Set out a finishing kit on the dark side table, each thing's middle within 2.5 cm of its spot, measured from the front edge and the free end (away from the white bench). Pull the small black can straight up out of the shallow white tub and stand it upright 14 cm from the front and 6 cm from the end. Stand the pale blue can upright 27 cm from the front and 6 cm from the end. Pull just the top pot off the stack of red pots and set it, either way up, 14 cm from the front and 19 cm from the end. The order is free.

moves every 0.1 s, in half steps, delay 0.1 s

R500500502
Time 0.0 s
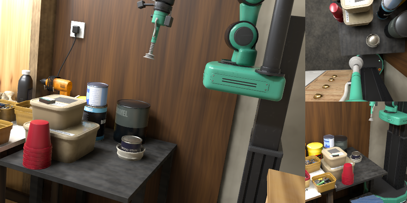C512 R499529561488599494531510594040e574419560

R494506501
R480516497
R461532491500500502500
R443548488499502504500
R431560486499504506500
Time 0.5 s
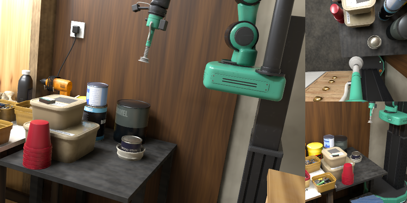C512 R493534559487599494531510594040e568420561

R428564484499506508500
R426564484499508510500
R426564482499510510500
R426564482499512510500
R426564484499512510500
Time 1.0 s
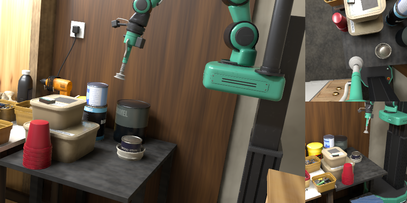C512 R472552554482598495538512592040e544428560

R424564483496512512500
R424562483496514512500
R422560483497514510500
R420556483497514510500
R417552485496514512500
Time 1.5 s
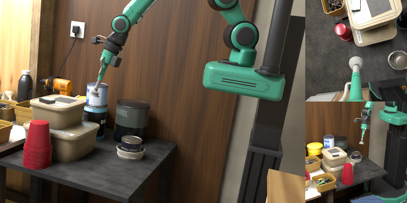C512 R450570549474596495547517586040e523443557

R415548486496514512500
R413546488497512510500
R411542488497512508500
R413536488497510508500
R420528491497508508500
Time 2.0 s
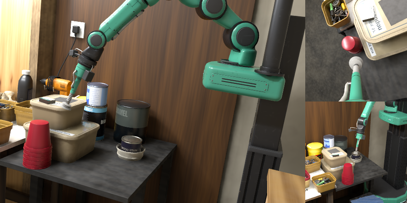C512 R426584545467594496556523580040e509464554

R438518495497506506500
R462510499
R482504500499502504500
R494498501
hold
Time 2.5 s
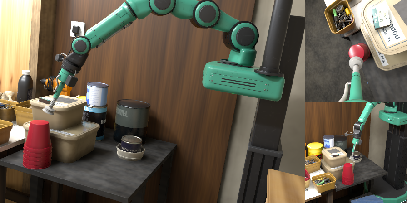C512 R414588543465593497559525577040e503478553

hold
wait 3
R504496503
hold
hold
R502500502
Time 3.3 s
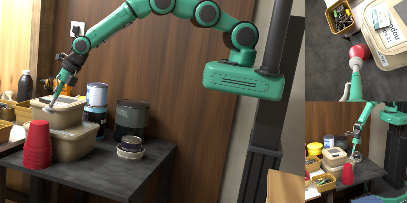C512 R413588544464593497558525577040e503478553

R491510507500500498500
R480522511501502496500
R476530513
R476532511500502498500
R483530508
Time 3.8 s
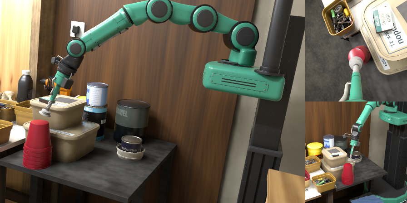C512 R409592546466594497560524577040e501487554

R489528505500502500500
R492524501
R494524501
R496520499
R500518500
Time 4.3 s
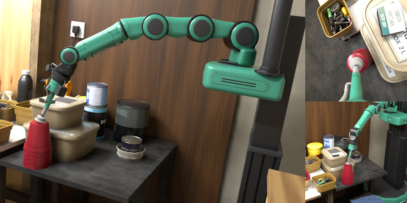C512 R405600546467594498561523576040e500501554

hold
hold
hold
R506504501500500500460
hold
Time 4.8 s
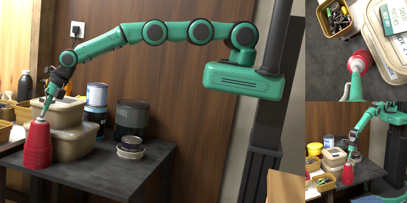C512 R404602546467594498561523576040e500505554

R506504501
hold
hold
hold
hold
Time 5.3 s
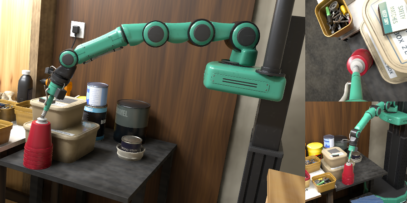C512 R405602546468595498561522576000e500506554

hold
R500472498498498502500
R503436494
R497408490497498504500
R497410490498496502500
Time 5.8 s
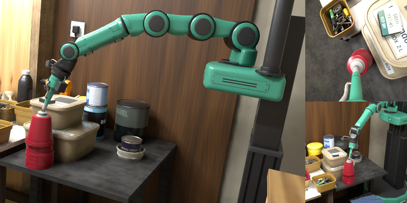C512 R406593545468595498561522576000e500498553

R495418493
R494430497
R496452501
R496470501
R497488504
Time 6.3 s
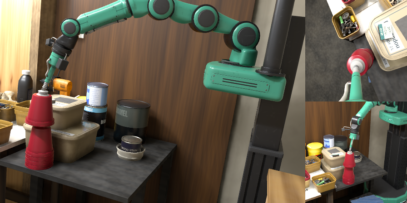C512 R406574543468595498560522577000e502483553

hold
R498500502497500506500
hold
hold
hold
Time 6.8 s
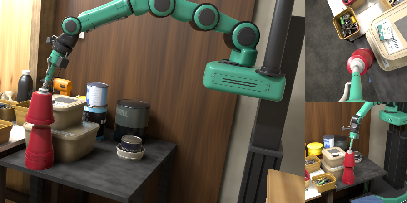C512 R406573543467594497560523577000e502480553

hold
R495502503
R492504503
hold
hold
R498500502497498504500
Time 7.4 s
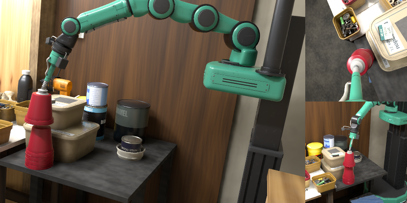C512 R405574543467594497560523577000e502482553

hold
hold
R510500501
R530502500
R557504500497498504500
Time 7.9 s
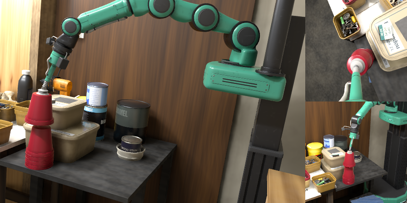C512 R406574543467594497559524577000e502480553

R579508499
R591514500499498504500
R594520503500496502500
R596528507498498502500
R593534511
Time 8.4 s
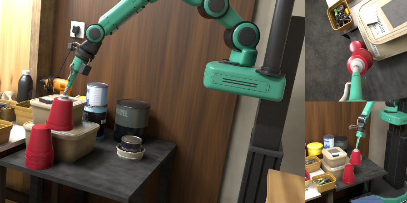C512 R428577543465594496557524578000e511461553

R589544516
R584550522498500500500
R577560529498504498500
R566566531500504498500
R551578523500504500500
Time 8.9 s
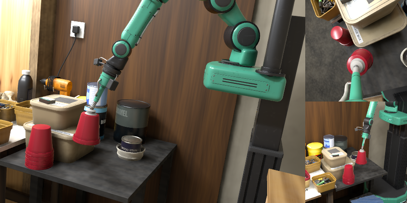C512 R452590548466594496559524577000e515457555

R534586517498504500500
R517584508
R506572503
R502554502
R500536502
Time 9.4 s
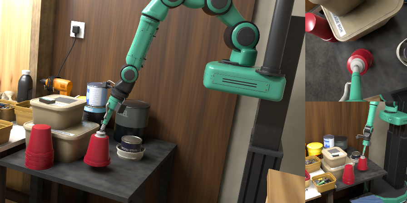C512 R460611552469595498562522575000e510472556

R500524502
R500518502
R500510502
Re475498494
hold
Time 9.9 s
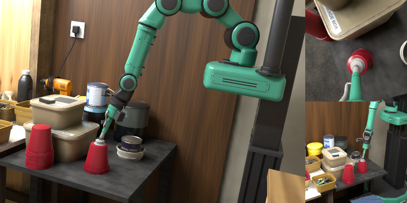C512 R460618552469595498562522575000e508478556

hold
R500502502500500500530
hold
hold
hold
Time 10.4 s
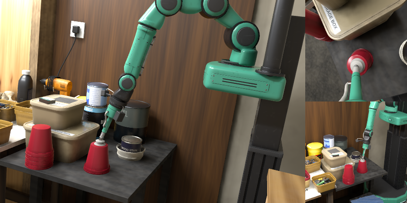C512 R461618552470595498562521575040e508478556

hold
R502500500
hold
hold
R504482501
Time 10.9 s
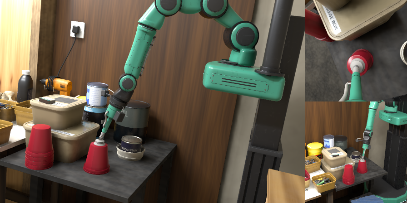C512 R460618552469595498562522575040e508478556

R508460503500500502500
R516442512499502504500
R531436526500506502500
R546454547500512502500
R562478565500516500500
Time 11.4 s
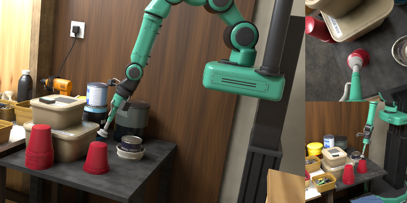C512 R465606556467594499564523574040e512467557

R570498576500520500500
R574506579500522500500
R578512581500526500500
R574510581502528500500
R571510574502526500500
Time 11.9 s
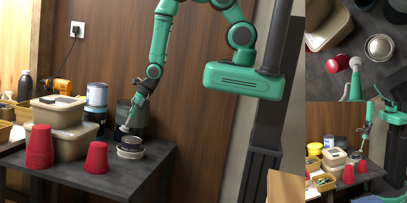C512 R485607576467594505578524558040e517463570

R563508567502524500500
R548506549500518500500
R528504530500512500500
R512502514
hold
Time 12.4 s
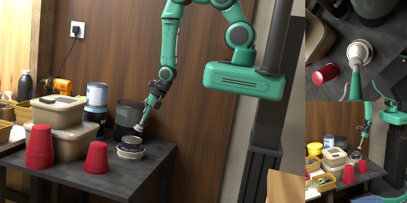C512 R497608590468594510586524544040e521464582

hold
hold
hold
R504498501
R506496501
R506498501
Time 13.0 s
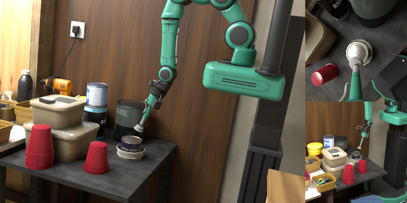C512 R497608590469594511586524544040e521465582

hold
hold
R500500502500502500500
R495512509
R487526518500504500500
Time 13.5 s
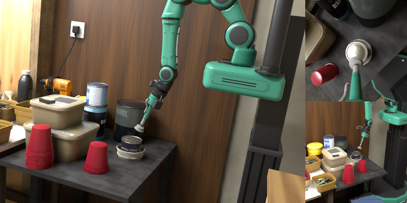C512 R498608590469594511587524544040e521464582

R481538522
R477542523500504500500
R481538518
R486530512
R489526509
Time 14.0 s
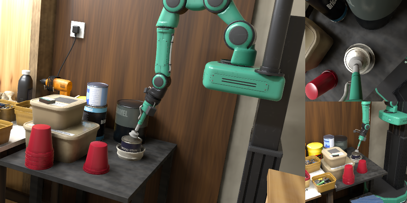C512 R492618595470594512588523541040e518474585

R489526507
R494520503
R500512500
R504506501
hold
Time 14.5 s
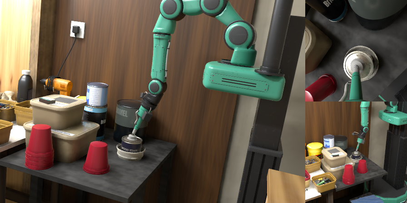C512 R489624596469594512588523541040e516480586

hold
R504502499500500502460
hold
R504502501500500500500
hold
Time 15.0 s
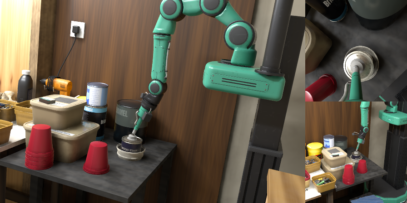C512 R489624596469594512588524541000e516480586

R502502500
hold
hold
hold
R498486502
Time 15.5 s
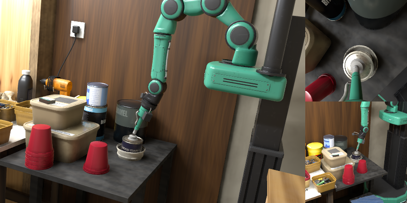C512 R490624596471595512588522541000e516480586

R498466502
R498446502
R500436502
R497446504
R497466504
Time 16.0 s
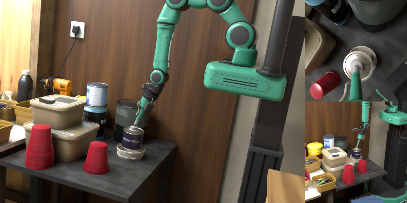C512 R490612596470595512588523541000e519470585

R498486502
R498496502
R497500504501500504500
hold
R500500502501500504500
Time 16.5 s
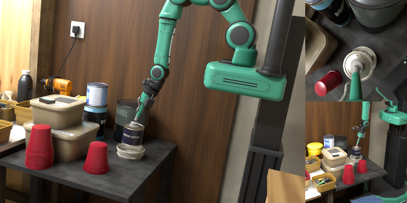C512 R490609596470595512588523541000e520466584

hold
hold
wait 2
R495502503
hold
R495502503
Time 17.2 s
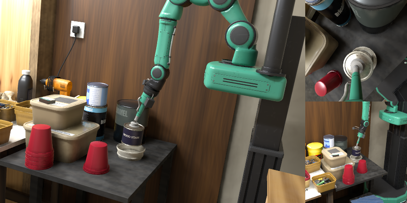C512 R490609596469594512588523541000e520466584

hold
hold
hold
R504500484501496504500
R509498465501490504500
R514496439502484502500
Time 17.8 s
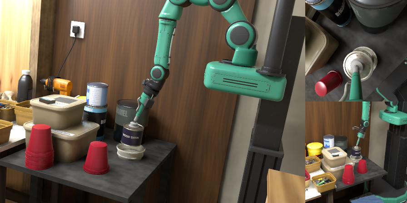C512 R490609595469594512587524542000e520466583

R517496420500478502500
R517496407500472502500
R512496401500468502500
R508500398500466502500
R501502401498464502500
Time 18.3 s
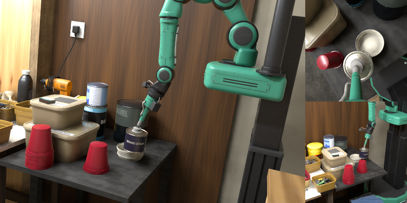C512 R494608572467594506576523561000e518464568

R491504402498466502500
R485508405498468500500
R485518421498474498500
R486532444498480500500
R491550466500488500500
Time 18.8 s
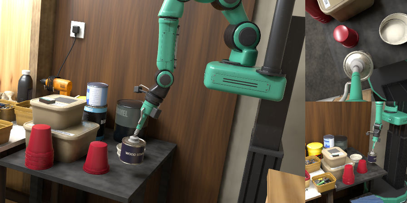C512 R492610546469595496555521581000e517466550

R494560485500494502500
R497550495
R498536502
R500524502
R502518502
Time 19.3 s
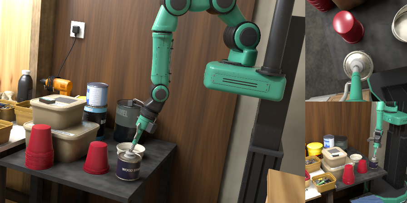C512 R491623541471595494550520584000e513479546

R498510502
R500508502
hold
hold
R500506500498500500530
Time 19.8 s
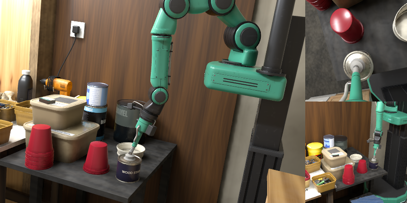C512 R491625541471596494550521584000e513480546

hold
hold
R500506502
hold
R504500503
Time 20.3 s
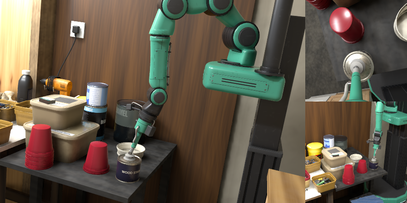C512 R490626541472596493551521584040e513481547

hold
hold
R504484503
R505462505
R501436510500504502500
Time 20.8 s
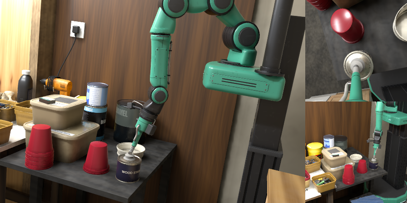C512 R491623541471596493550521584040e513479547

R498418518500506502500
R489416537500512502500
R478422556500518500500
R470430571500522500500
R465440578500524502500
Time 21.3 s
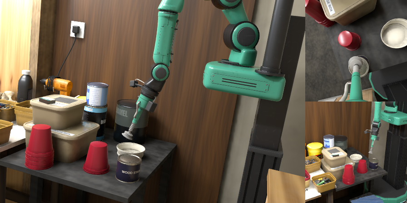C512 R487602551469595496559522578040e520461553

R461446581502524502500
R460446583502524500500
R461446581500524502500
R462446582500522502500
R464446584502520500500
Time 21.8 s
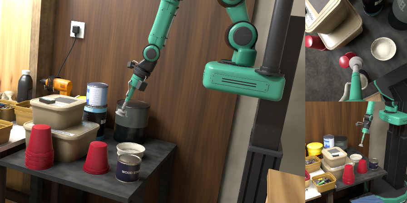C512 R477588572467594503575524562040e526449566

R462444586502520500500
R462444586502518502500
R462444588500518502500
R463448590500516502500
R463454590502516502500
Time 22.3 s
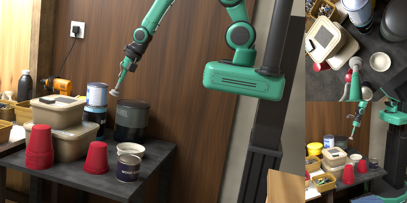C512 R465573594467594509584524548040e530443574

R462460588502516502500
R459464589502516500500
R459472591502514500500
R459478593502514502500
R464484586500512502500
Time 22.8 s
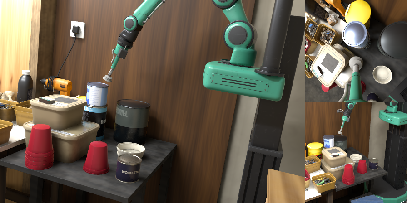C512 R454563619468594515590525536040e529445583

R468490574502510502500
R478494554502508500500
R489498533
R496496516502502502500
hold
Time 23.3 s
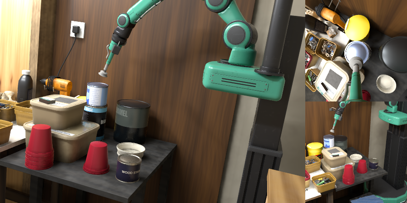C512 R447561634469594517592525530040e525452590

R502498498
hold
hold
R502500500
R504498501
R506498499
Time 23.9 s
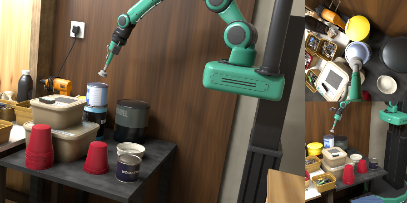C512 R447561634469593518592525530040e525452590

hold
hold
hold
R495510509
R487526518500502500500
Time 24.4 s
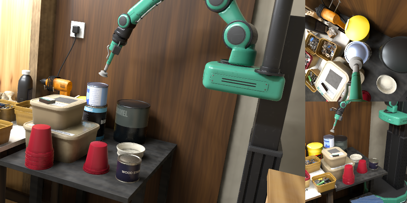C512 R447561634469593518592525530040e526451590

R485538522
R485540522
R487536518
R490530513500502502500
R491526507
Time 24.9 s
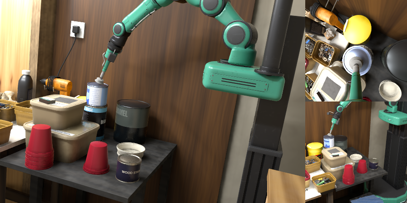C512 R443572639469594518592525529040e520461594

R493524505
R495520503
R500516502
hold
hold
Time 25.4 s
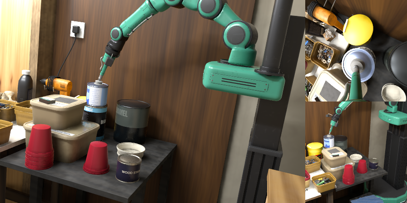C512 R440576641469593518593526528040e518466596

R506504497500500500460
R506506499
hold
hold
R504506499
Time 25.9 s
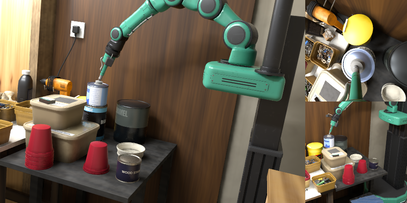C512 R441576640470594517593525528000e518467596

hold
hold
hold
hold
hold
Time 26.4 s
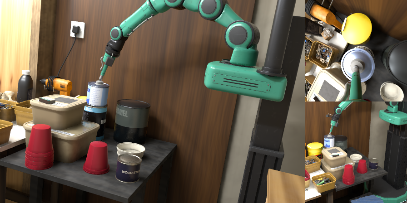C512 R441576640471594517593524528000e517468596

R497496504
R497484504
R495466503
R495454503
R497464504
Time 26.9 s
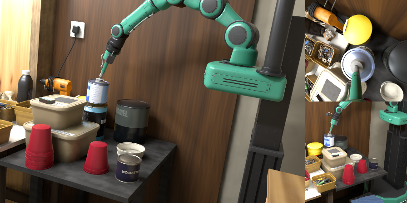C512 R441572640470594517593525528000e518466596

R497476504
R495486503
R495494503503500505500
hold
hold
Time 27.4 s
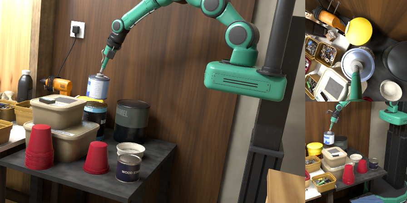C512 R441568640469593518593525528000e520462595

hold
hold
R495500505
R493500507
hold
hold
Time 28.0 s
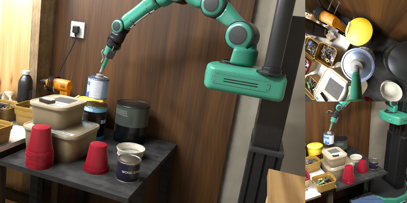C512 R441568640469593518593525528000e519463595

hold
hold
R509500491
R522502475502498502500
R541502455502496502500
R553502439500494502500
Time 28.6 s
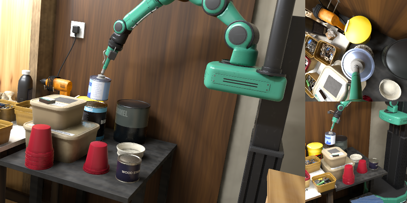C512 R444568636469593518592525529000e521460593

R562504430498492500500
R565506426500492498500
R567508426500492500500
R565508424498490500500
R567512426498490500500
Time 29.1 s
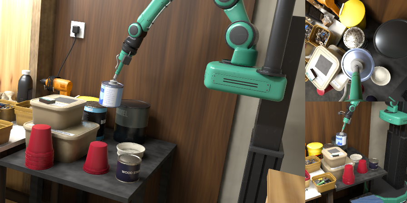C512 R462570616468593515590525536000e529447585

R565516426500490500500
R565520426500488500500
R562520428500488500500
R550518442500490500500
R534514456500492500500
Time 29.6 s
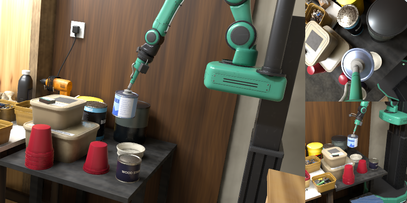C512 R480575596468594512586524545000e535441577

R528514461500492502500
R530514462500492502500
R543522449498490500500
R555530437498486500500
R560544432500482500500
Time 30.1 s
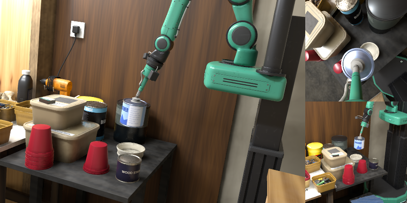C512 R491580583468594508582523552000e536440572

R553550437500480502500
R546568448500484500500
R536582461498488500500
R521590479498492500500
R509590493500496502500
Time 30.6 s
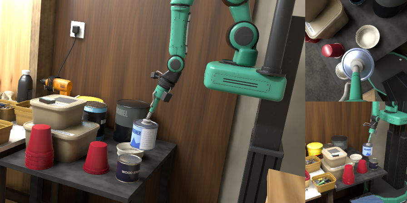C512 R503599568469595504574522563000e527452566

R502578502
R499562504
R497544506500502502500
R499532506
R497522506
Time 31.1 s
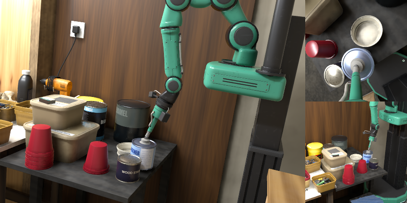C512 R504617568469595503574522563000e517472567

R497516504
R498508502
hold
hold
R502508502499500504530
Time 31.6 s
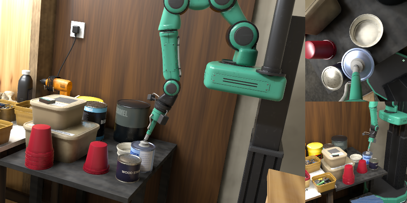C512 R503619569470595503574521563000e516475568

hold
hold
hold
hold
hold
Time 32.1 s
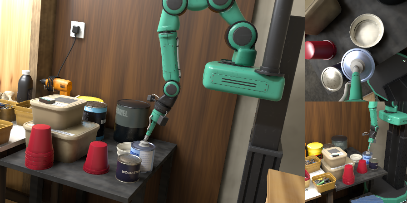C512 R503620569469595503574522563040e516476568

R506484501
R508466501
R506442501
R504422501
R498418502
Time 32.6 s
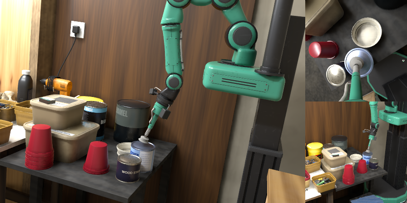C512 R504611569468595503574523563040e519469568

R494426501500500500500
R494444501
R496466501
R497486504500500500500
R500496502
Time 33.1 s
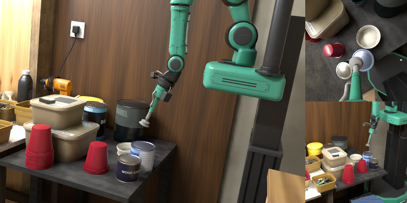C512 R502596569468595503574523563040e528452566

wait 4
R502498502
R504496501
hold
hold
hold
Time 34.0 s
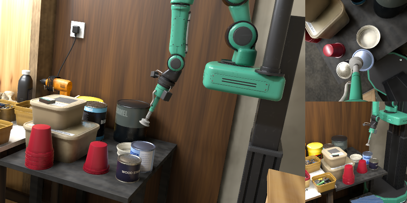C512 R502595569468595503574523563040e528451566

hold
hold
hold
hold
hold
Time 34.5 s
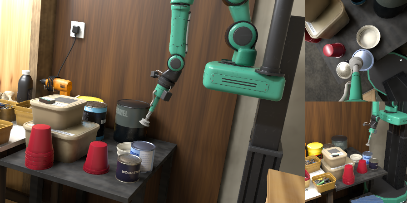C512 R502595569468595503574523563040e528451566

hold
hold
hold
hold
hold
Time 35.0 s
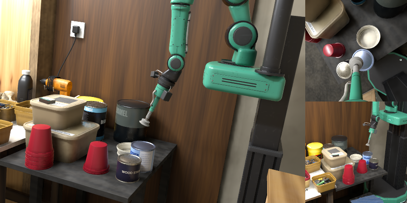C512 R502595569468595503574523563040e528451566

done
